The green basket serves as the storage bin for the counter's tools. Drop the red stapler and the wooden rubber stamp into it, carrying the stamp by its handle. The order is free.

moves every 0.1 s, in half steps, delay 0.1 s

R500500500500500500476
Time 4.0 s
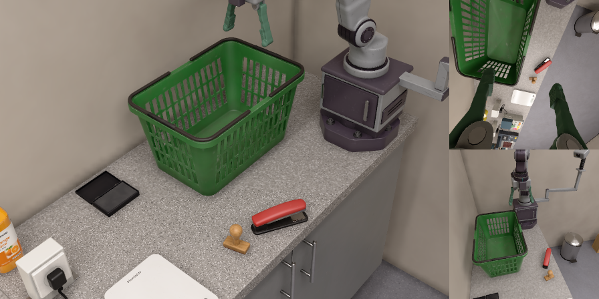C541 R508676555499600500574501433100

R499506494
R498516486
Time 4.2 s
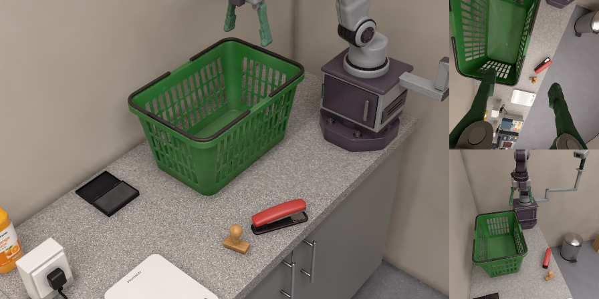C541 R508676555499600500574501433088

R497532473499500502500
R495548462496500502500
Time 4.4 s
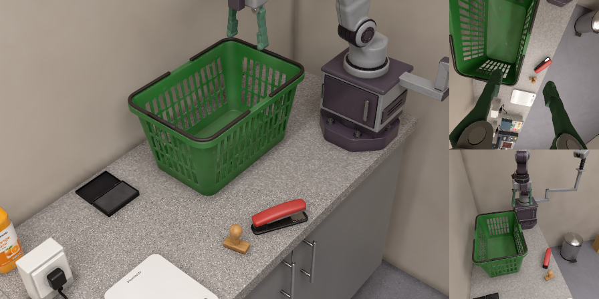C541 R507680552499600500574501433076

R494562449495500504500
R491572440495500504500
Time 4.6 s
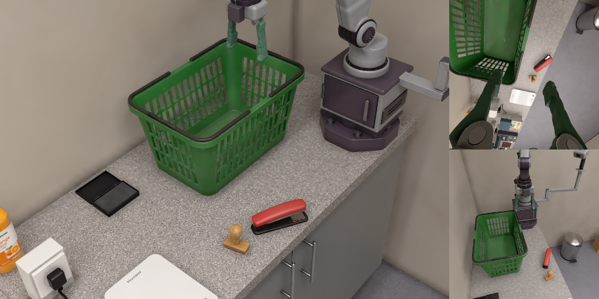C541 R507686546498600498574501433076

R490578434495498504500
R490582431495498504500
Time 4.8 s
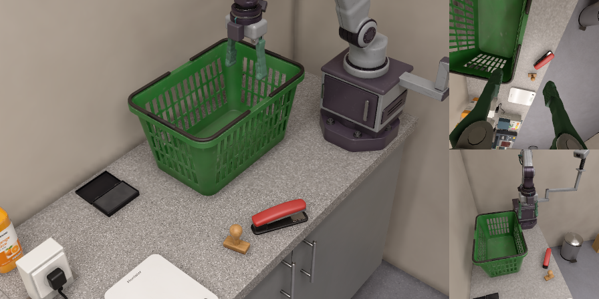C541 R506695539497600497575500434076

R490580434495500504500
R490580434495500504500
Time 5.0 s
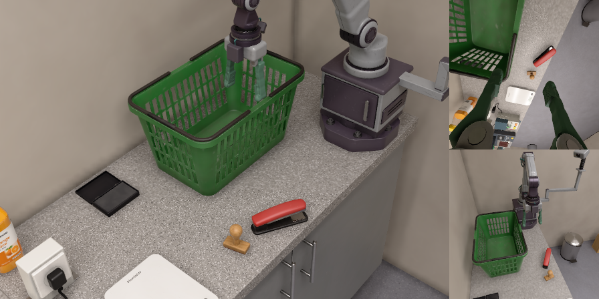C541 R504704532495600495575500434076

R490582434495500504500
R489582436494500505500
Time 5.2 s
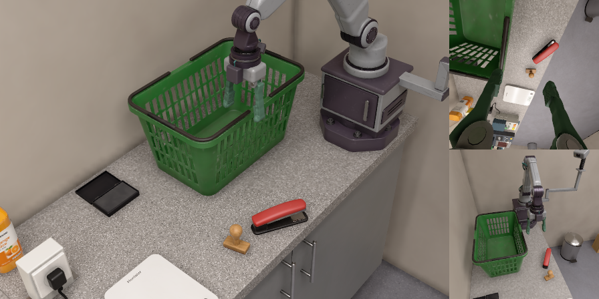C541 R503714524494600494575500434076

R487582435494498505500
R487580435495498504500
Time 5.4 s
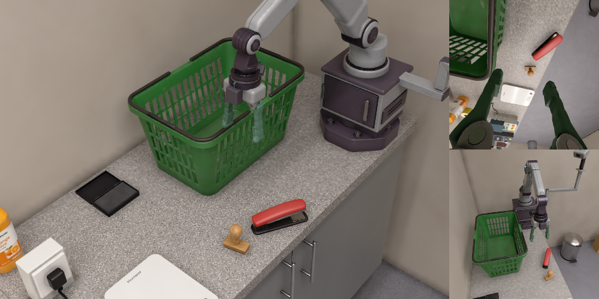C541 R502723517493599492575500434076

R488582438495500504500
R488586440495500504500
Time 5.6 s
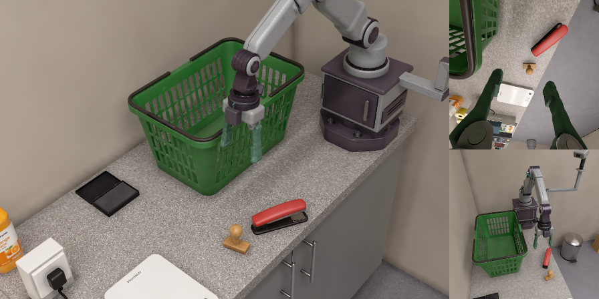C541 R501732510492599491575500434076

R486586444495500504500
R488588445495498504500
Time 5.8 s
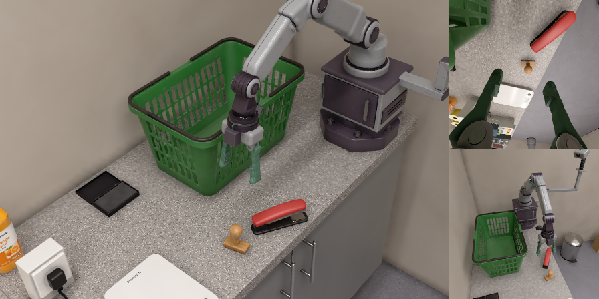C541 R499742504491599489575500434076

R488582455495498504500
R489568468
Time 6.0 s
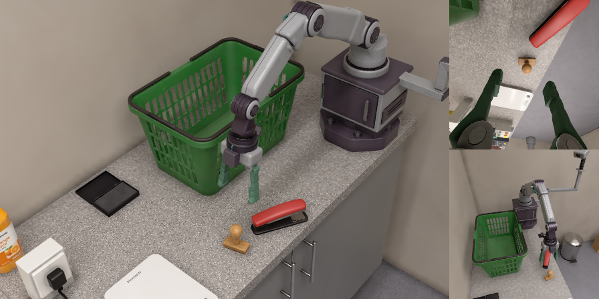C541 R498751499490599488576500435076

R492550477
R495532489
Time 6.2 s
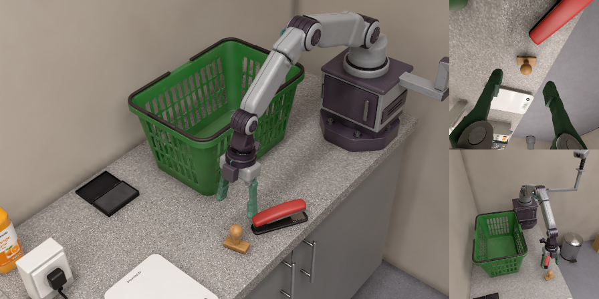C541 R498756497489599488576500435076

R498518496499500502500
R498506499
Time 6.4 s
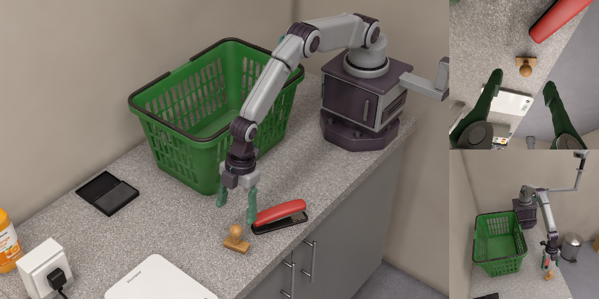C541 R497760496489599487576500435076

hold
hold
R498510499
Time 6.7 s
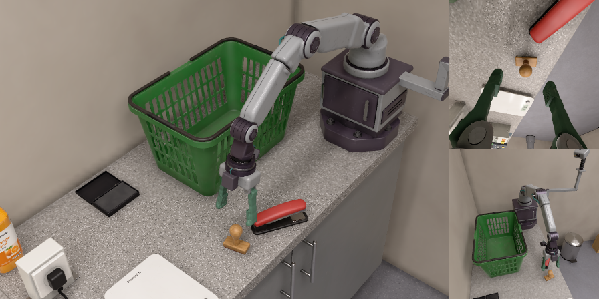C541 R497760496489598487576500435076

R498522496
R499536494
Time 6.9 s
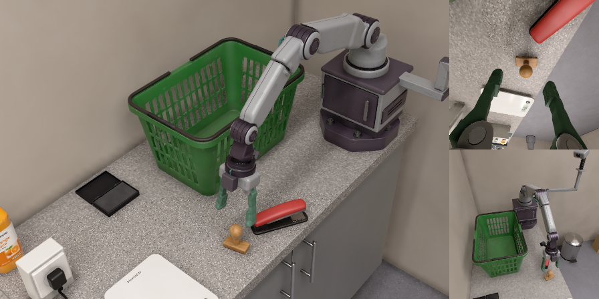C541 R497762495489598487576500435076

R499546492
R497546490
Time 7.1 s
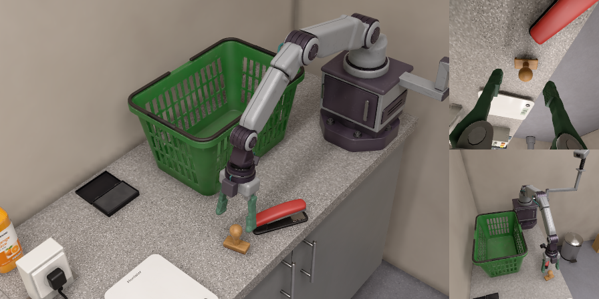C541 R497766495489599487576500435076

R497540493
R496532495
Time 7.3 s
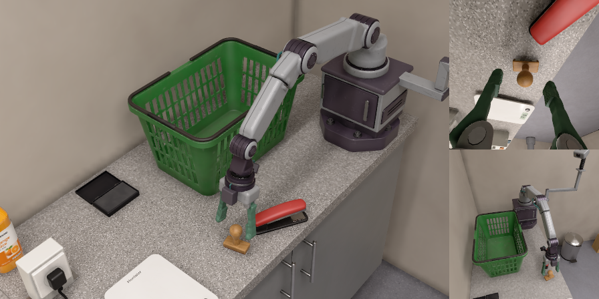C541 R496772494489599487576500435076

R497524498
R498514499
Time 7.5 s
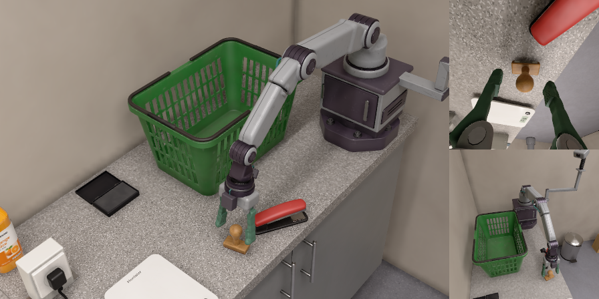C541 R496774493489599487576500435076

R498508499
hold
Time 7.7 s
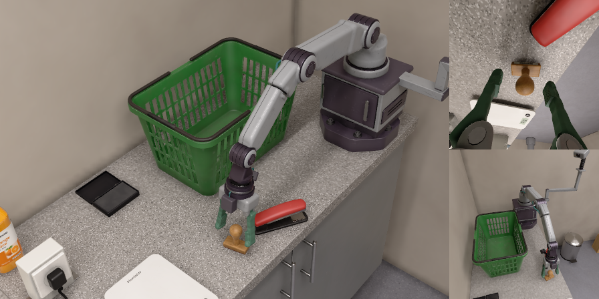C541 R496775493489598487576500435076

hold
R500500500500500500460
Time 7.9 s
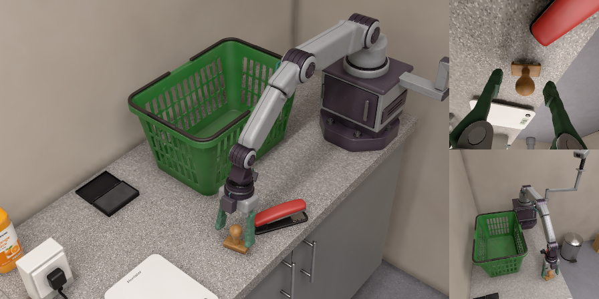C541 R496775493489598487576500435076

R500500500500500500460
R500500500500500500460
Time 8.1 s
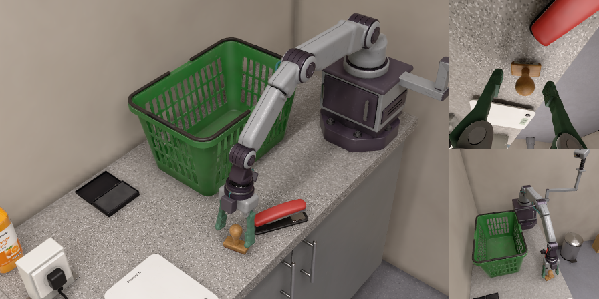C541 R496775493489598487576500435069

R500500500500500500460
R500500500500500500460
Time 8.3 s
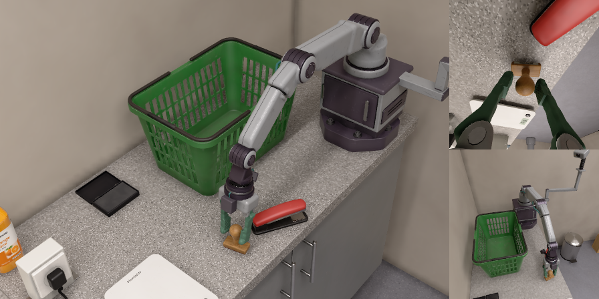C541 R496775493489598487576500435031

hold
hold
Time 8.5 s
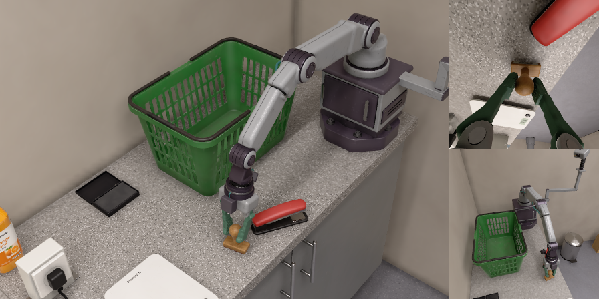C541 R496775493489598487576500435024

hold
R500490500
R499476502
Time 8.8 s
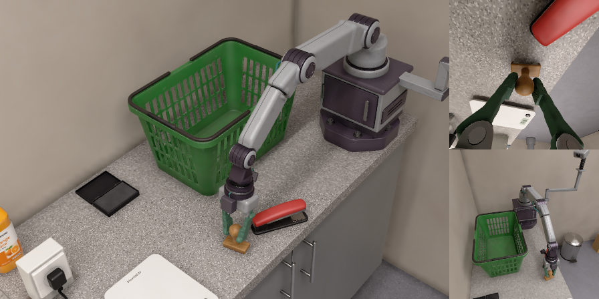C541 R496775493489598487576500435024

R498458503
R495440507
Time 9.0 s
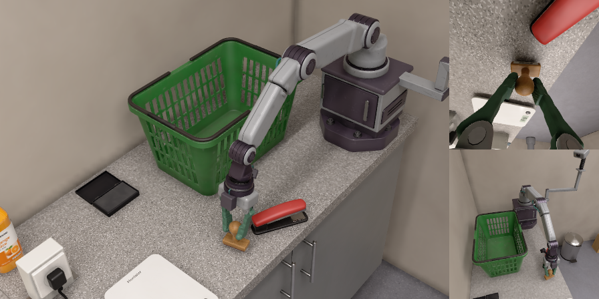C541 R496770494489598487576500435024

R490418515
R485402521
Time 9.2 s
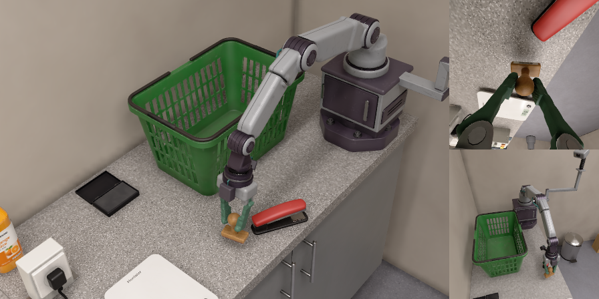C541 R495764494488598487576500435024

R480396525
R478398528
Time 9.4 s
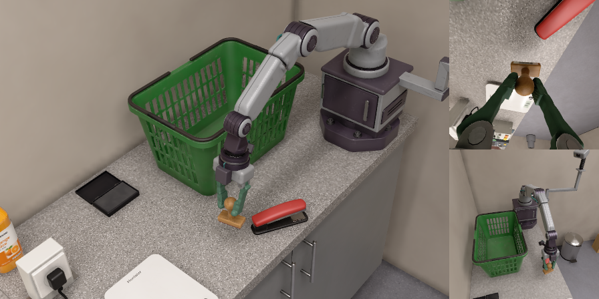C541 R492750498488598487576500435024

R478400531
R478402531
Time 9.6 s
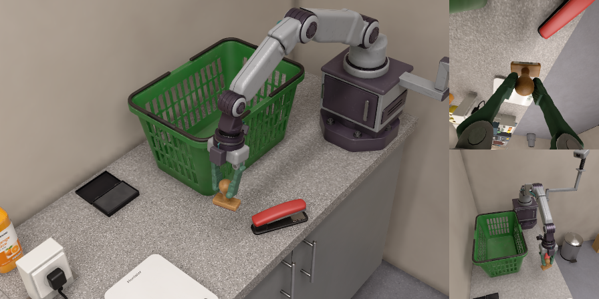C541 R490739501489598487576500435024

R477402535
R475404539500500500500
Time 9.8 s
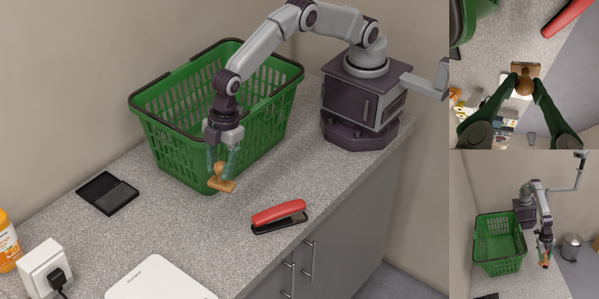C541 R487728505489598487576500435024

R473408545
R474414555
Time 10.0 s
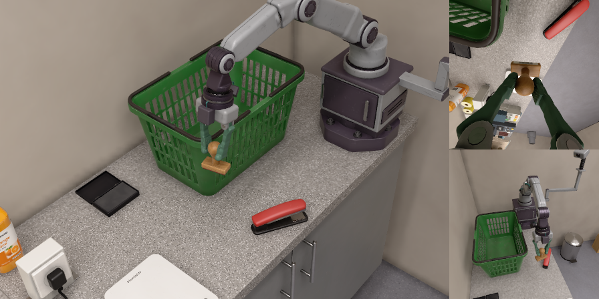C541 R484717510488598487576500435024

R474430572
R473450586
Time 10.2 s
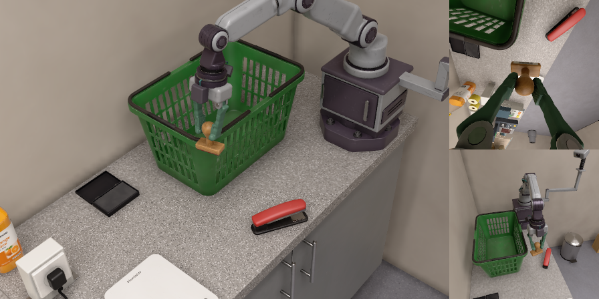C541 R482709518488598487576500435024

R475476595
R478500597503502500500
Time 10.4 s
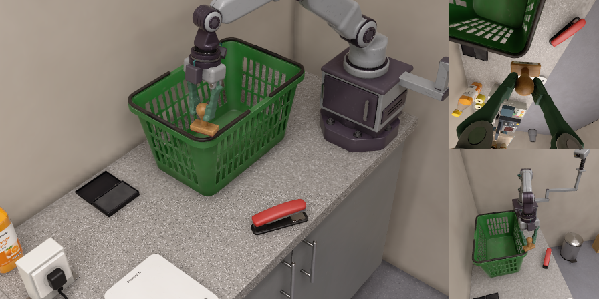C541 R479706525488598486576500435024

R485518585
R490526564502502501500
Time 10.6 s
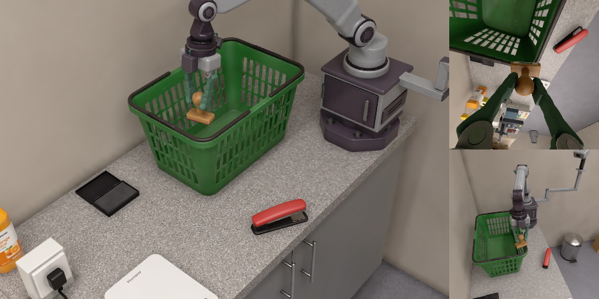C541 R477708538489599487575500434024

R493524541
R497518525
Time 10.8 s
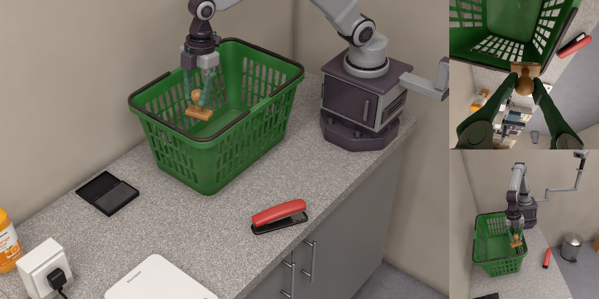C541 R476711543488598487575501434024

hold
R500502503
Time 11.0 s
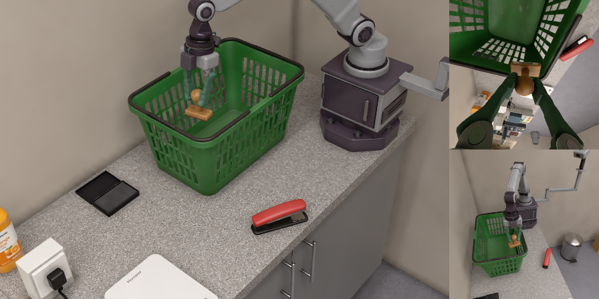C541 R476712544488599488575501434024

hold
hold
R499510509
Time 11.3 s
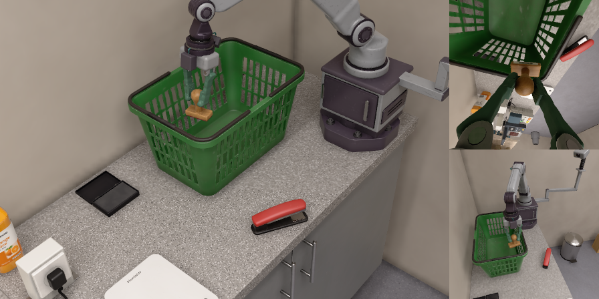C541 R476712544488599488575501434024

R497522518500502500500
R498538528
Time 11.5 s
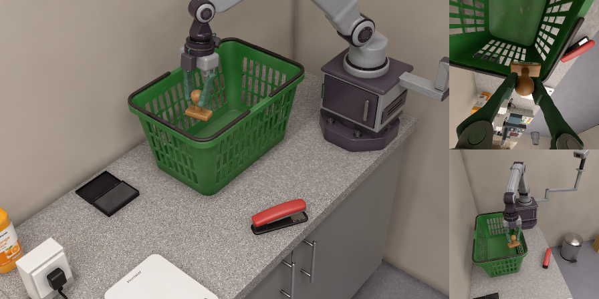C541 R476713546488599488575501434024

R498554538
R498572540
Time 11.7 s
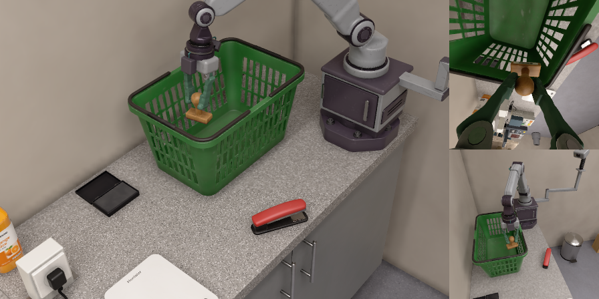C541 R476720550488599488575501433024

R498584540
R501592537
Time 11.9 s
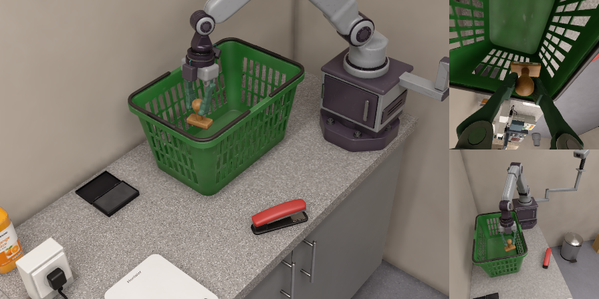C541 R476727554488599488575501433024

R500596534498502499500
R500594532
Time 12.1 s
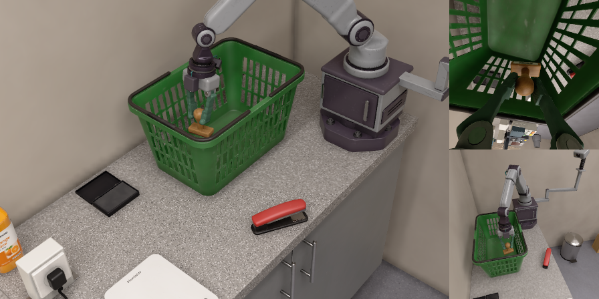C541 R476740559489599487574500433024

R502594528
R502592526
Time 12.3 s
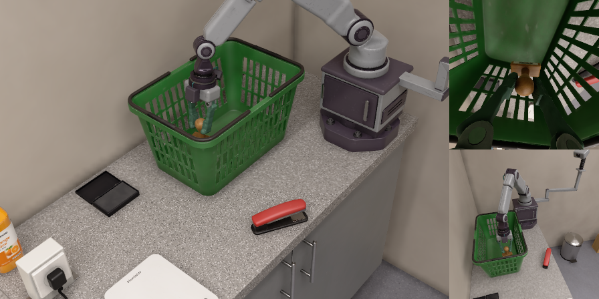C541 R476751562489598487574499433024

R501586523
R501576516
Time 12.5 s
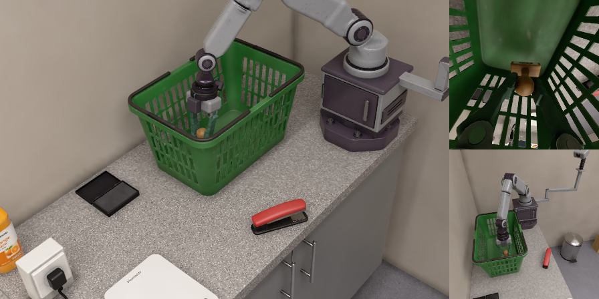C541 R476761565489598487574499433024

R502562511
R500546507
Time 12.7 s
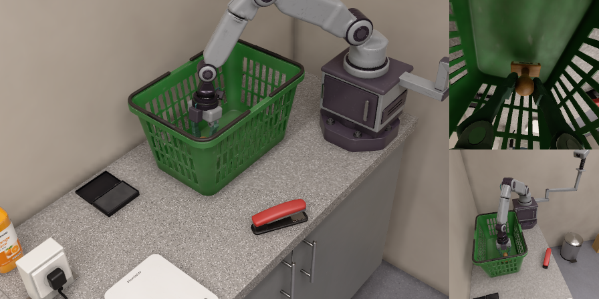C541 R477768566489598487574500433024

R499536504
R499524502
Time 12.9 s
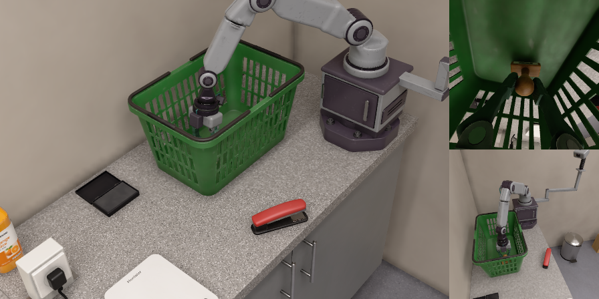C541 R477772566489599487574500433024

R500514500
R500508500
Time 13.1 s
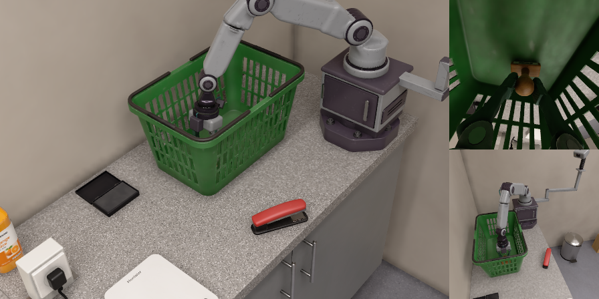C541 R477774566489599487574500433024

R500504500500500500536
hold
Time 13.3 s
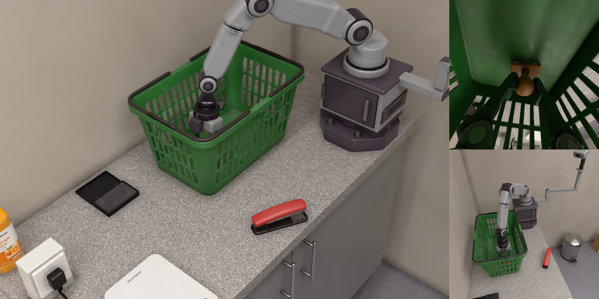C541 R477774566489598487574500433024

R501502498
hold
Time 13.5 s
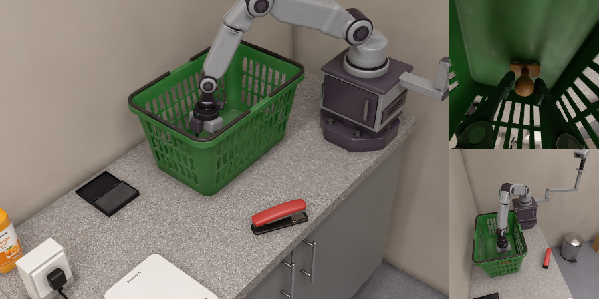C541 R477774566489599487574500433053

hold
hold
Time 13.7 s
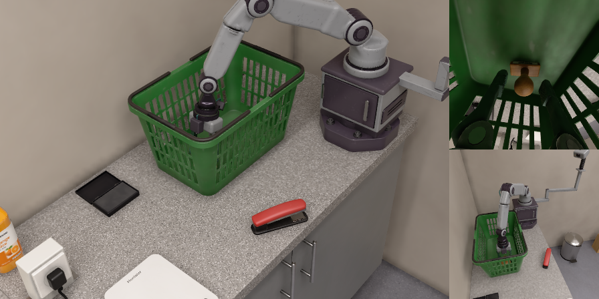C541 R477775566489599487574500433060

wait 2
R500486500
R500470500
R501450498500502500500
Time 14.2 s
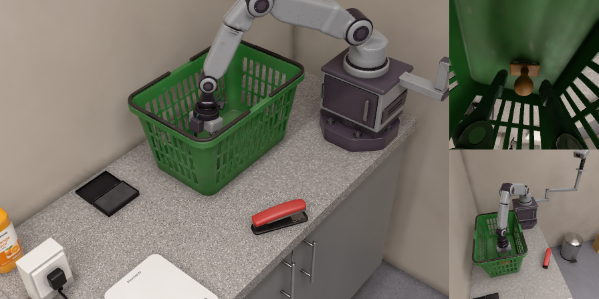C541 R477772566489598487574500433060

R502434497500504500500
R505416493501506498500
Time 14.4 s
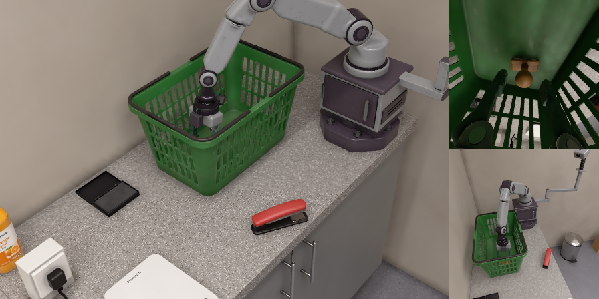C541 R477766566488598487573500432060

R504404491503508500500
R505398489504510498500
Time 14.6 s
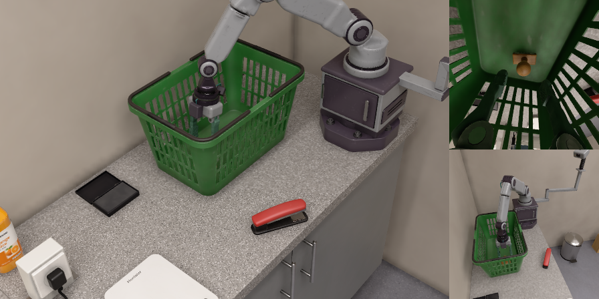C541 R477759565488599487572500431060

R508398489503512495516
R512400484503514495500
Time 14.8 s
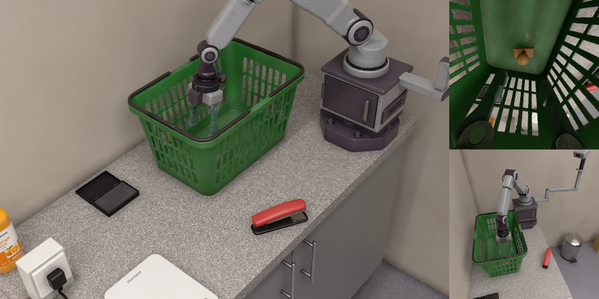C541 R478745564488599490568500427060

R516402477505514493500
R526408467506514492500
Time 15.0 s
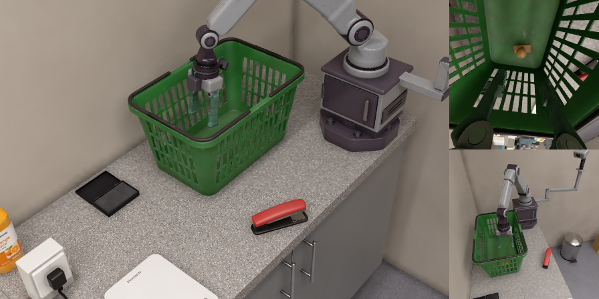C541 R479733562490599492564500423076

R537418458506516492500
R551436445506516492500
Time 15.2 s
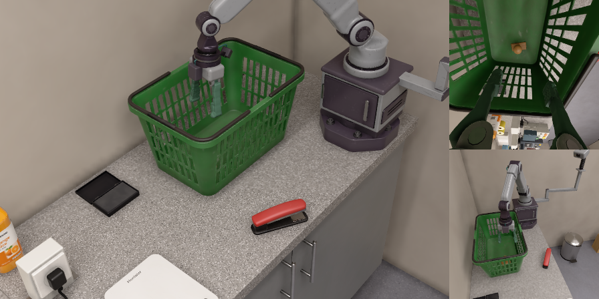C541 R482723558492600495560500420076

R560456435504516491500
R568476431504516491500
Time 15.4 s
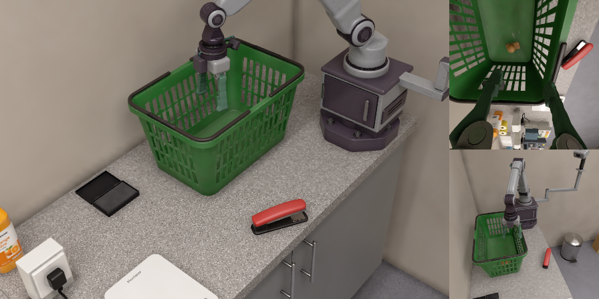C541 R488717551495600497555501416076

R571494427503514492500
R571514427502512494500
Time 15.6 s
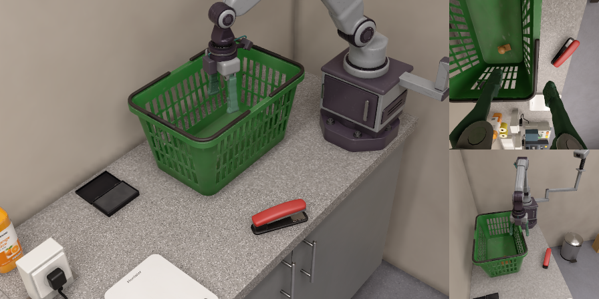C541 R496715544497600499549501413076

R569528429501512496500
R564544433500514497500
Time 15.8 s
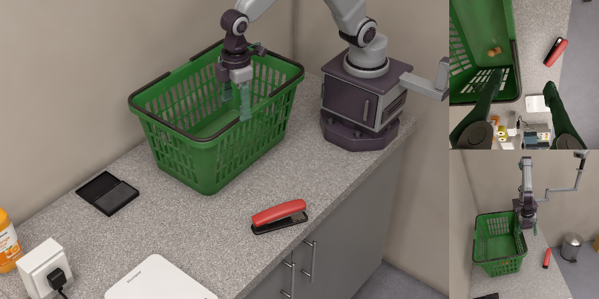C541 R504717535499600500545500411076

R557558437500512497500
R548572446500510497500
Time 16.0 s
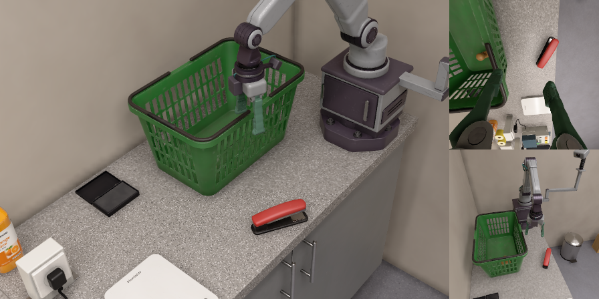C541 R509721530499600500542500409076

R541580453500510500500
R535586461500510500500
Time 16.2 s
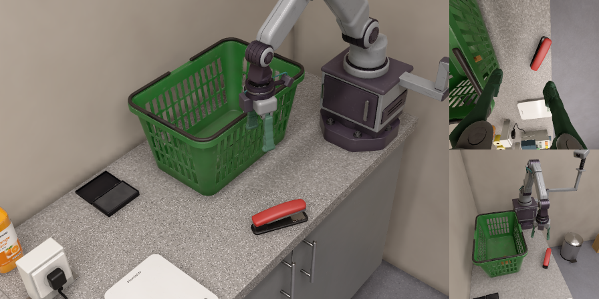C541 R516731522500600501537501407076

R530590465498508499500
R527594468497506500500
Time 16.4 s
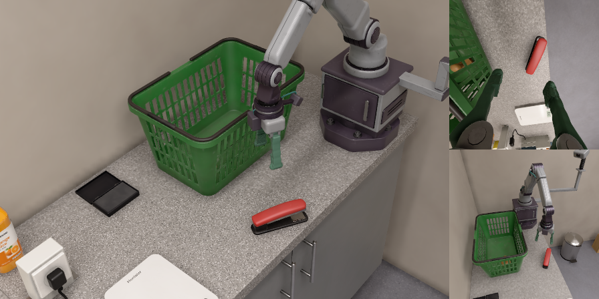C541 R519741518500600501534501406076

R525594471499506502500
R517580480
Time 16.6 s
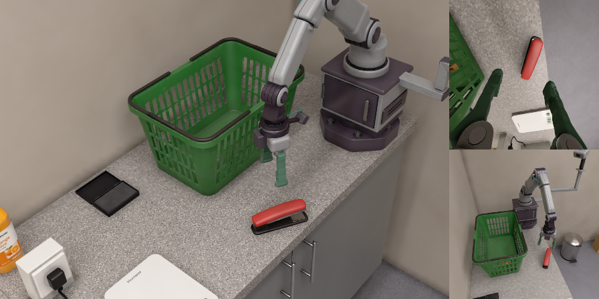C541 R522749515500600500532500405076

R509564487498502499500
R505546493498502499500
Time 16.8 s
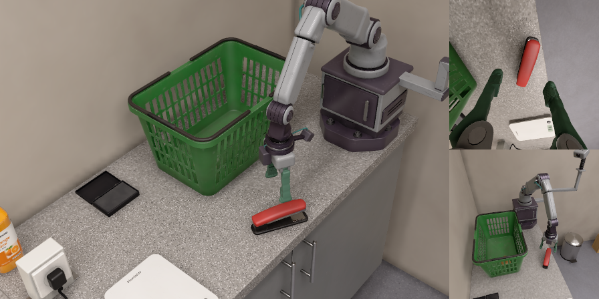C541 R524758513500600501530501405076

R501526498
R500512500
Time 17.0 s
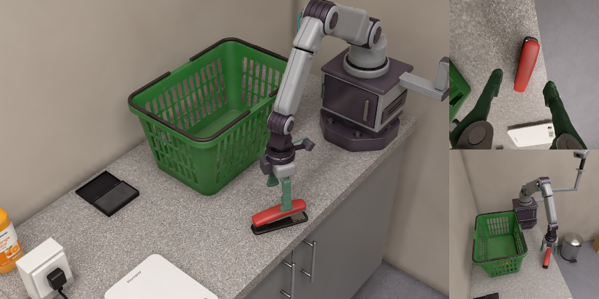C541 R524764512500600500530500404076

hold
hold
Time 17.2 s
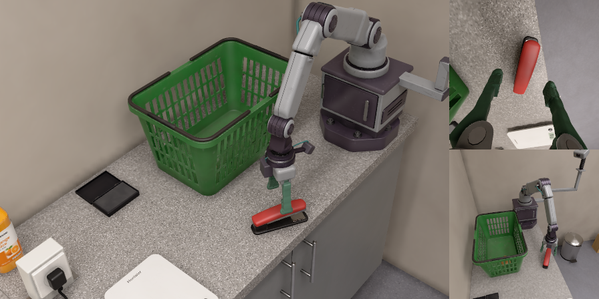C541 R524765512500600500530500404076

hold
R500508500
R500520500
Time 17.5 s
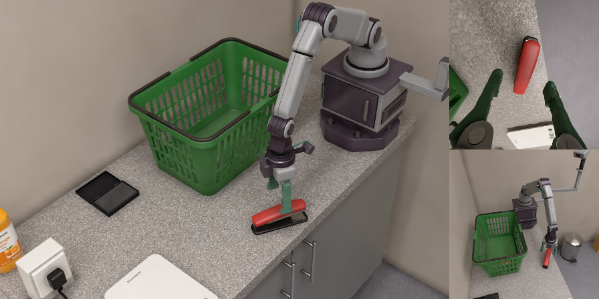C541 R524765512500600500530500404076

R500536500
R500546500500498500500
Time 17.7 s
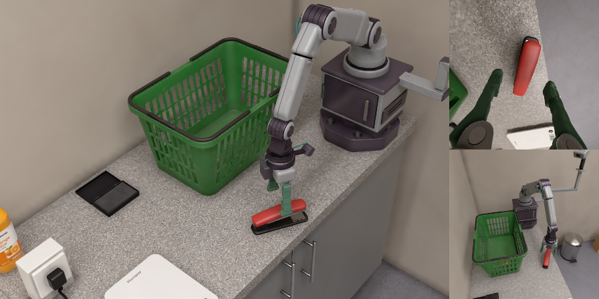C541 R524768512500600500530500404076

R500548500
R498542499
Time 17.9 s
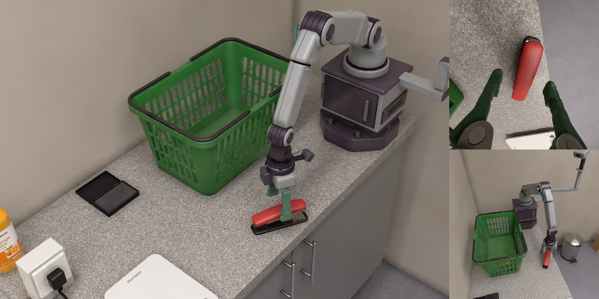C541 R524772512500600500530500405076

R500532500
R500522500
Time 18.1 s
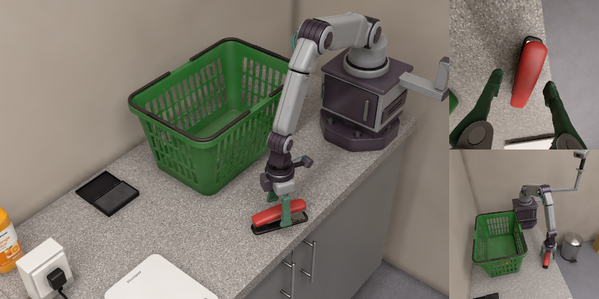C541 R524777512500600500530500405076

R500514500
R500508500
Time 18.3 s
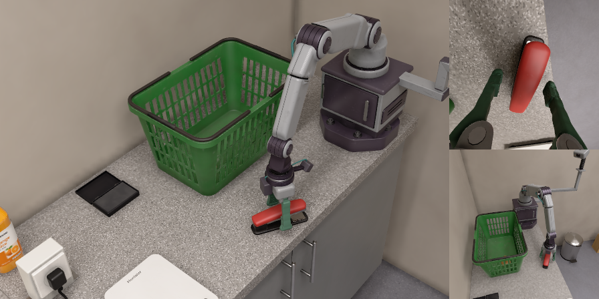C541 R524780512500600500530500405076

hold
hold
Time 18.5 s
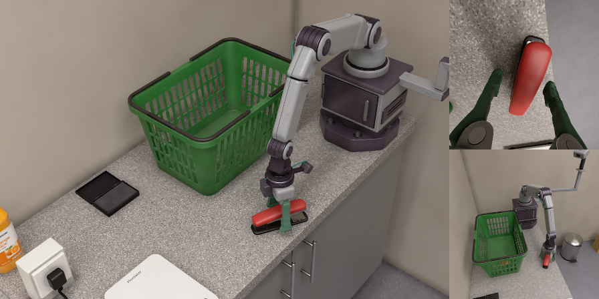C541 R524781512500600500530500405076

R500500500500500500460
R500500500500500500460
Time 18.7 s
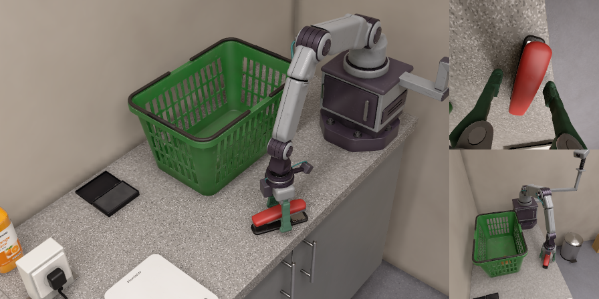C541 R524781512500600500530500405076

R500500500500500500460
R500500500500500500460
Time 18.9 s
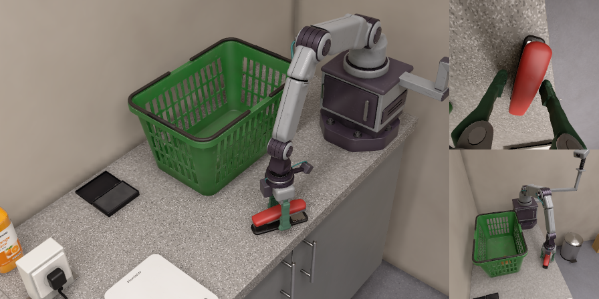C541 R524781512500600500530500405052

R500500500500500500460
hold
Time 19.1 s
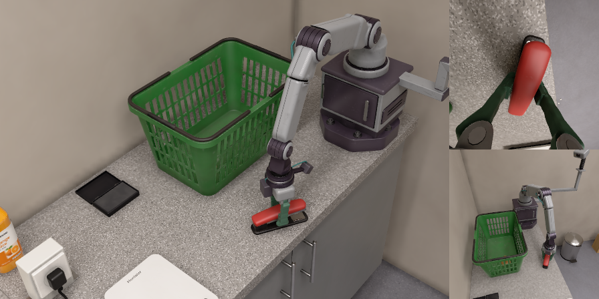C541 R524781512500600500530500405028

hold
hold
R500490500
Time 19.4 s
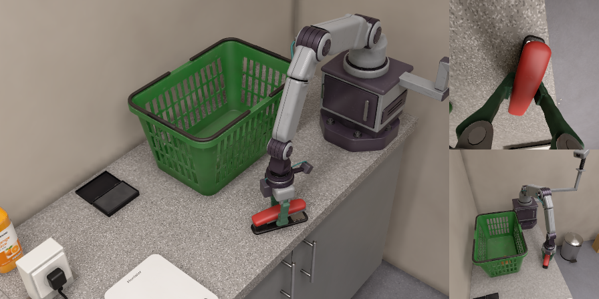C541 R524781512501600500530500405028

R499478502
R499458504
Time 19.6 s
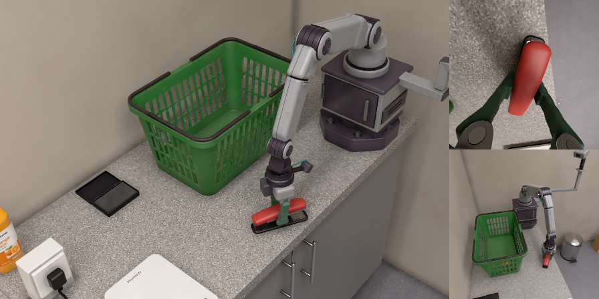C541 R524779512500600500530500405028

R499438509
R496418517
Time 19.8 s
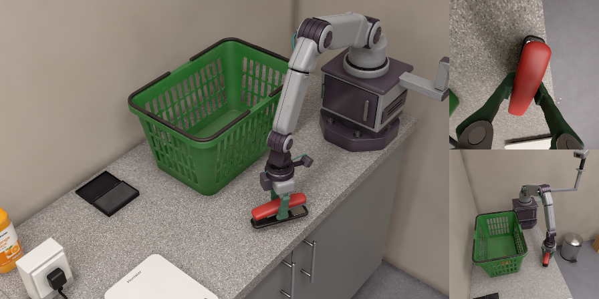C541 R524772513500600500530500405028

R494404525
R493402531
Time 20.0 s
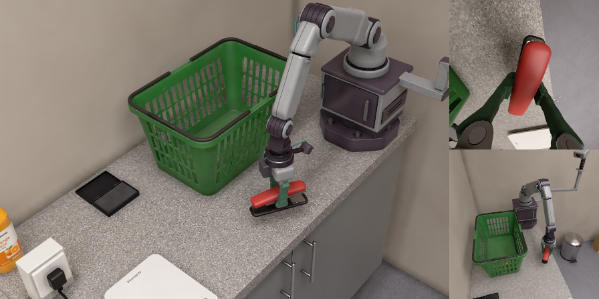C541 R524762516500600500530500405028

R490400535
R490400535
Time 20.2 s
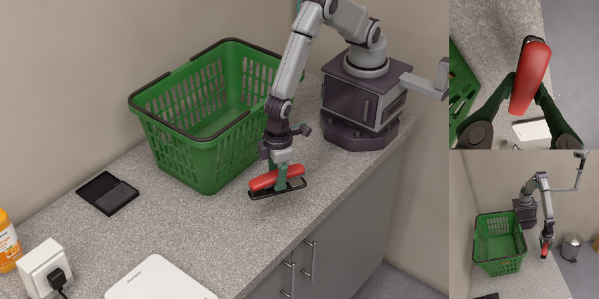C541 R523754519500600500530500405028

R489402536
R488402541500498500500
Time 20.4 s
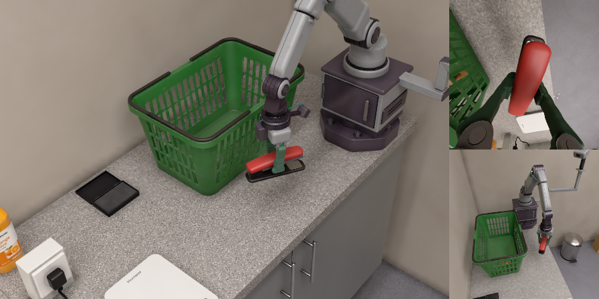C541 R521740524500600500530500405028

R486404544
R481410548
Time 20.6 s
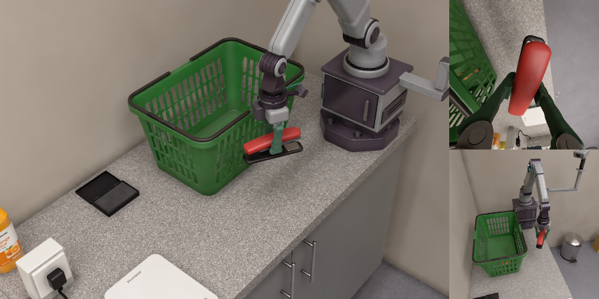C541 R520732527500600499531499405028

R474414555
R465428563
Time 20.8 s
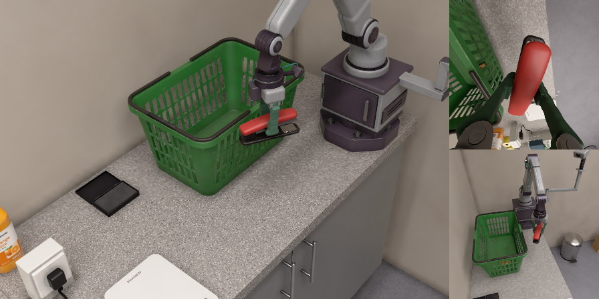C541 R517719535500600499531499405028

R457442572
R448460578
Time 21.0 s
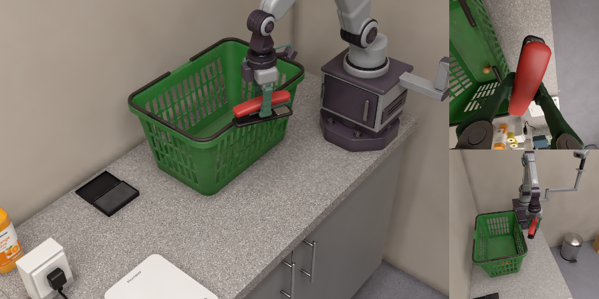C541 R514714540500600499531499405028

R442478582
R441498583
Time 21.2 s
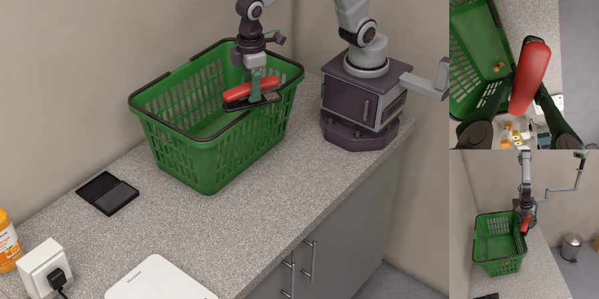C541 R508711549501600499531499405028

R444514583
R453526570
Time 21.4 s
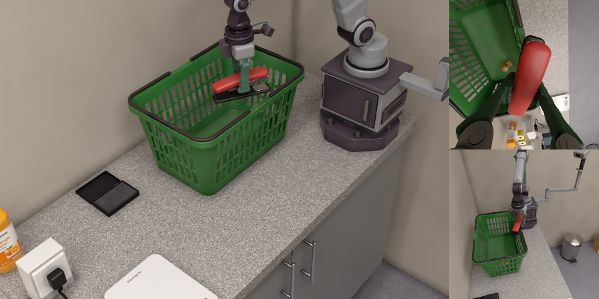C541 R500712561501600499531499405028

R466530552
R479526534
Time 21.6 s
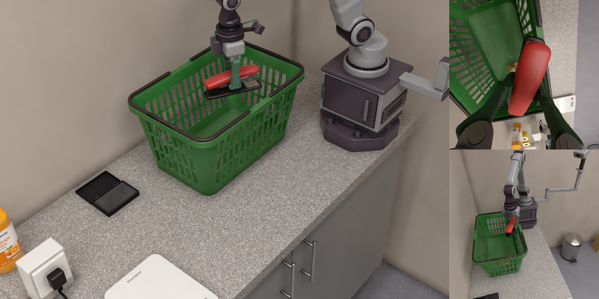C541 R497715567501600500531499405028

R489518519
R496508509
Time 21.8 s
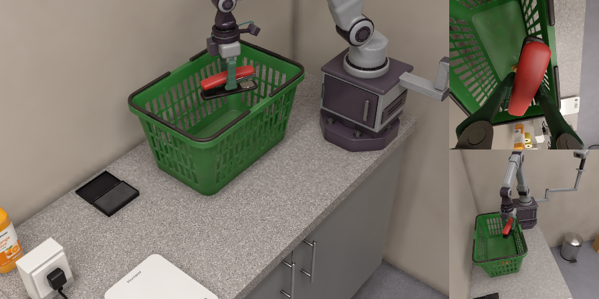C541 R496717569501600500531500405028

R498502503
hold
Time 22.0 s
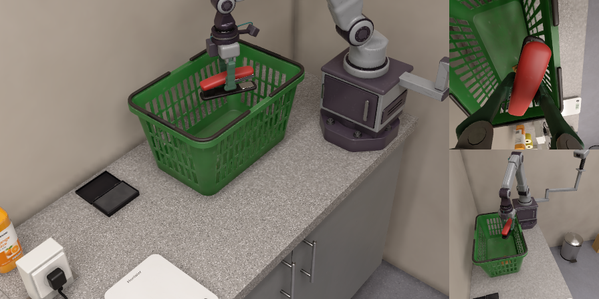C541 R495718570500600500531500405028

hold
R498508506
R492520514
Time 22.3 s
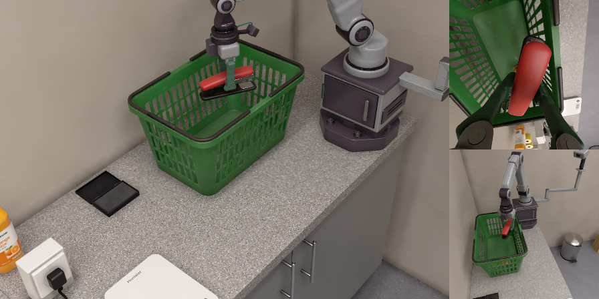C541 R495718570500600500531500405028

R490538525
R488554531
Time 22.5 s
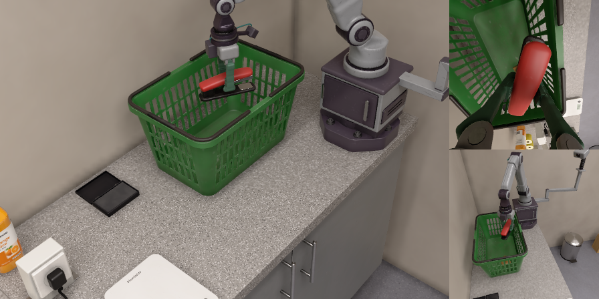C541 R494721572500600500531500405028

R490572535
R493586534
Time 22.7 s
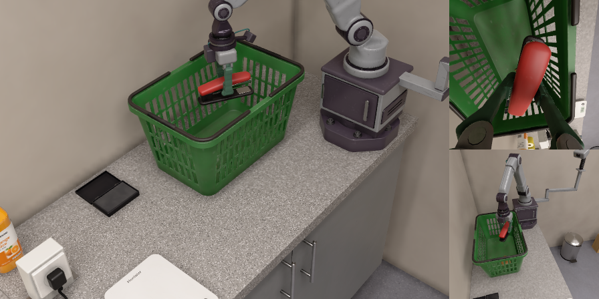C541 R493726575501600500531500405028

R495590531
R498592528502502501500
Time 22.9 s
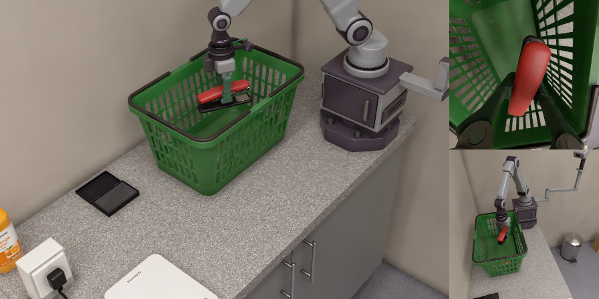C541 R492738580501600500531500405028

R500594524
R500592524
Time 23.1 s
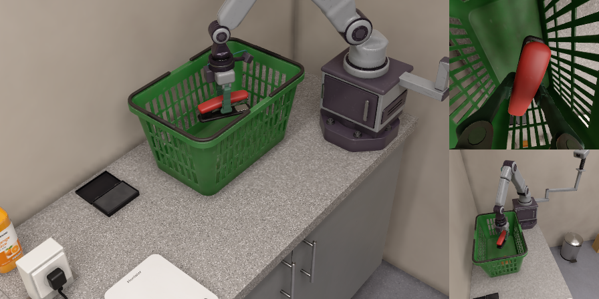C541 R492749583501600500531500405028

R501588523
R500582517
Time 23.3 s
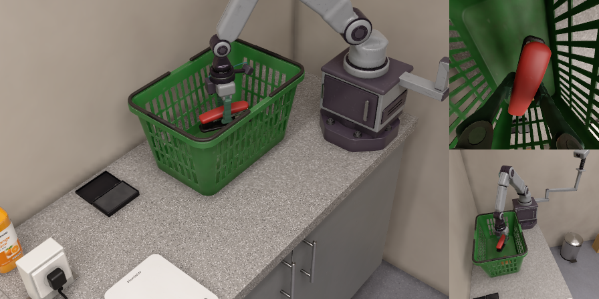C541 R492760585501600500531500405028

R500572514
R500560510
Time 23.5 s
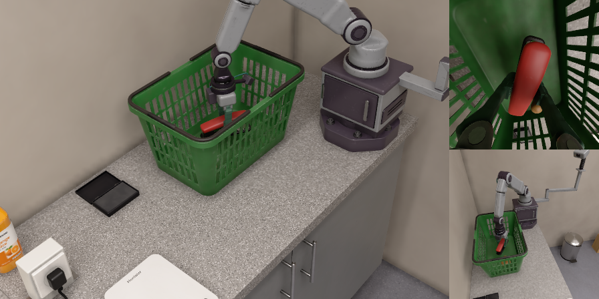C541 R492769587501600500531500405028

R499544504
R499532502
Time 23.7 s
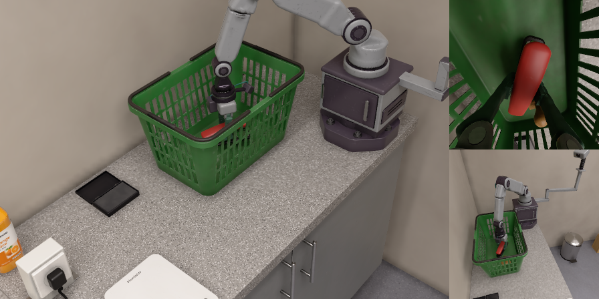C541 R493774588501600500531500405028

R499522502
R500514503
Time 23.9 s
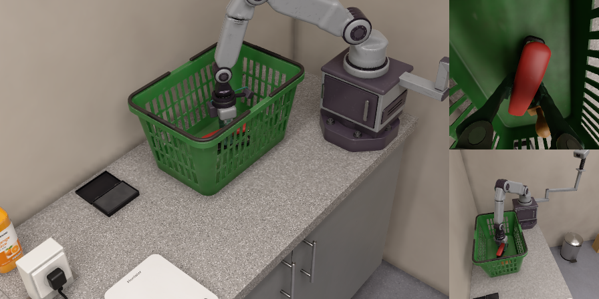C541 R492778588500600500531500405028

R500506500
R500504500500500500532
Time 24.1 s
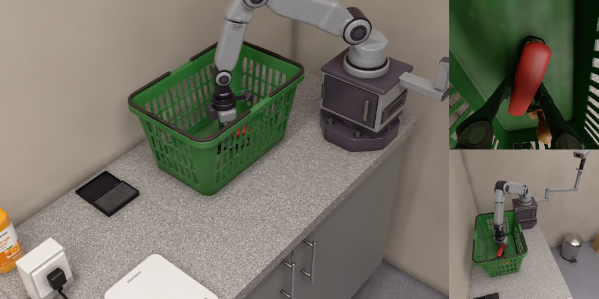C541 R492780588500600500531500405028

hold
hold
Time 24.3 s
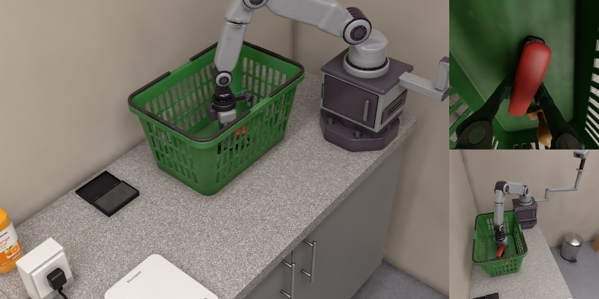C541 R492780588500600500531500405042

hold
hold
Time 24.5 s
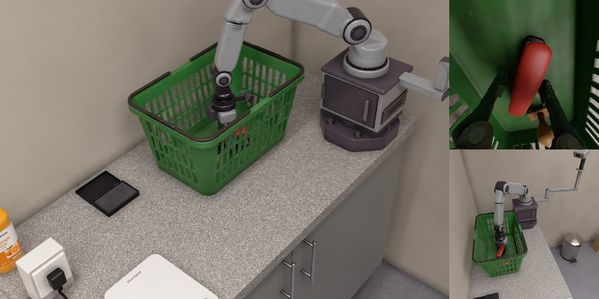C541 R492780588500600500531500405060

hold
R500488500
R500470500
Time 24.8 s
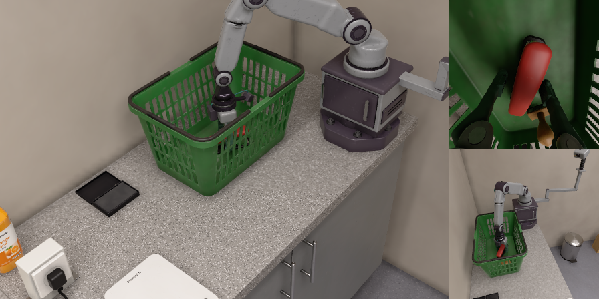C541 R492780588500600500531500405060

R501450498
R501434498
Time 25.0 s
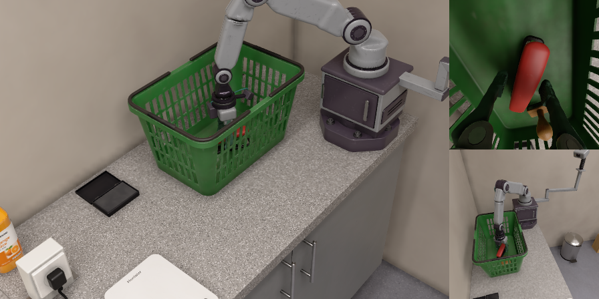C541 R492776588500600500531500405060

R500416500
R502402501
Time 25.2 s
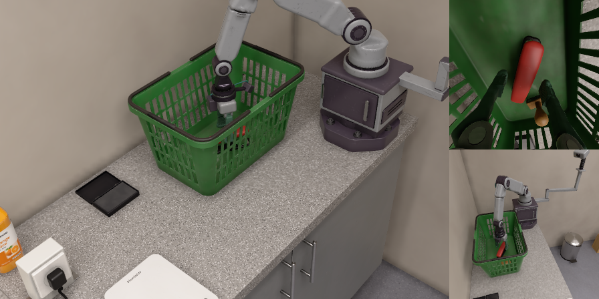C541 R492767588500600500531500405060

R502398501
R502396501
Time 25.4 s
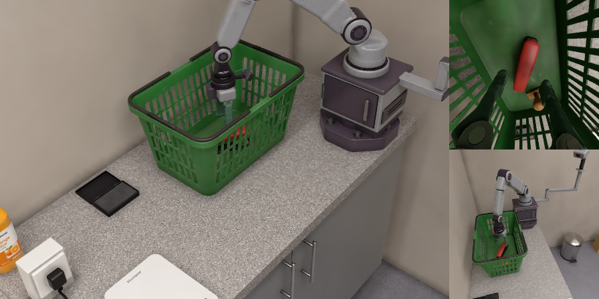C541 R492756588500600500531500405060

R500398500
R500398500
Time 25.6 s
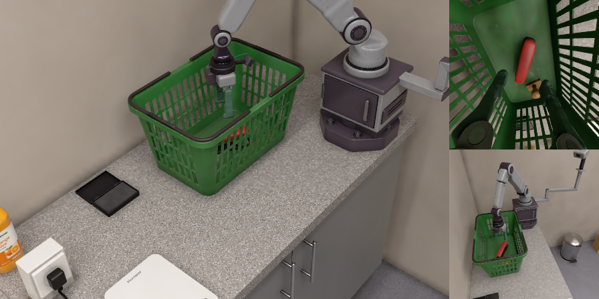C541 R493747588500600500531500405060

R501396498
R501398498
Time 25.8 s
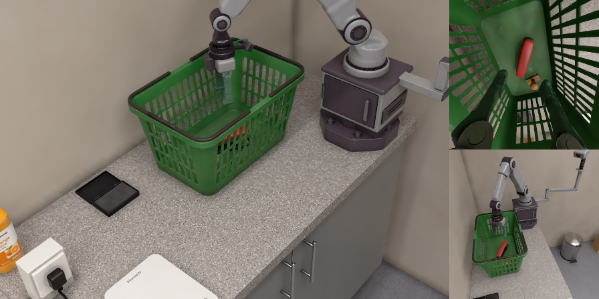C541 R493733588500600500530500405060

R500414500
R500434500
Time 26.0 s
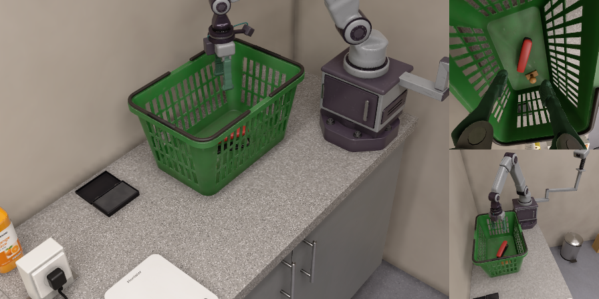C541 R493722588500600500530500405060

R500452500
R500472500
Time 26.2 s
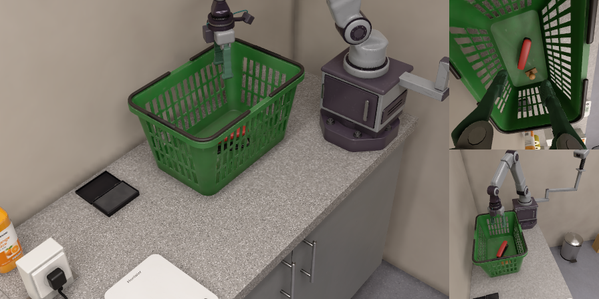C541 R493715588500600500530500405060

R498488499
hold
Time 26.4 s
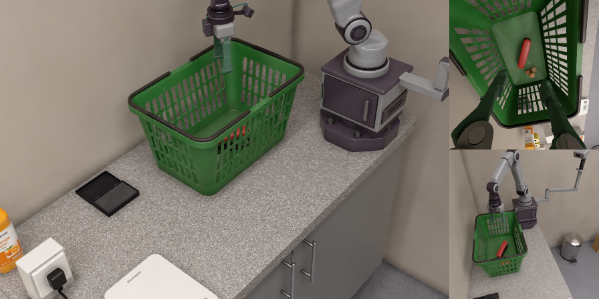C541 R493713588500600500530500405060

R500500500
hold
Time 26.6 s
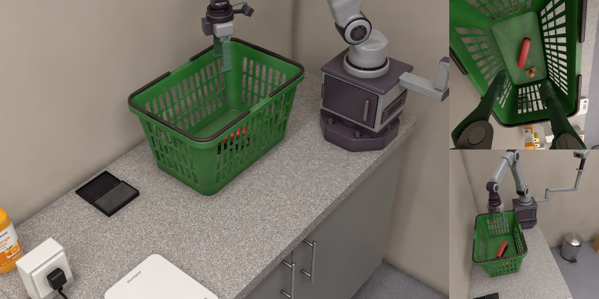C541 R493713588500600500530500405060

hold
hold
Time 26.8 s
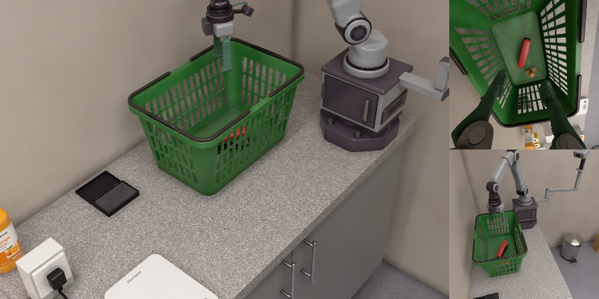C541 R493713588500600501530500405060

hold
hold
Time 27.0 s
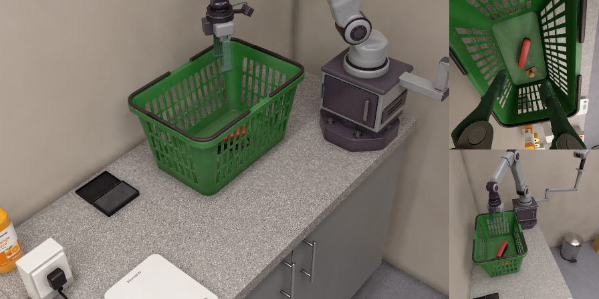C541 R493713588500600500530500405060

hold
hold
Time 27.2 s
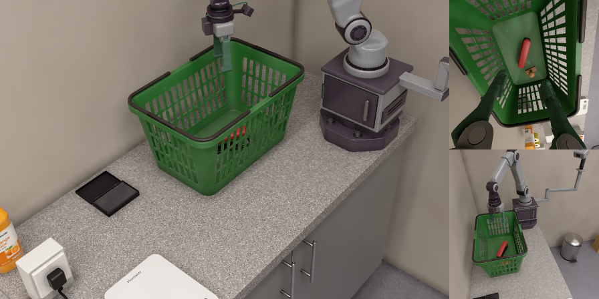C541 R493713588500600500530500405060

done
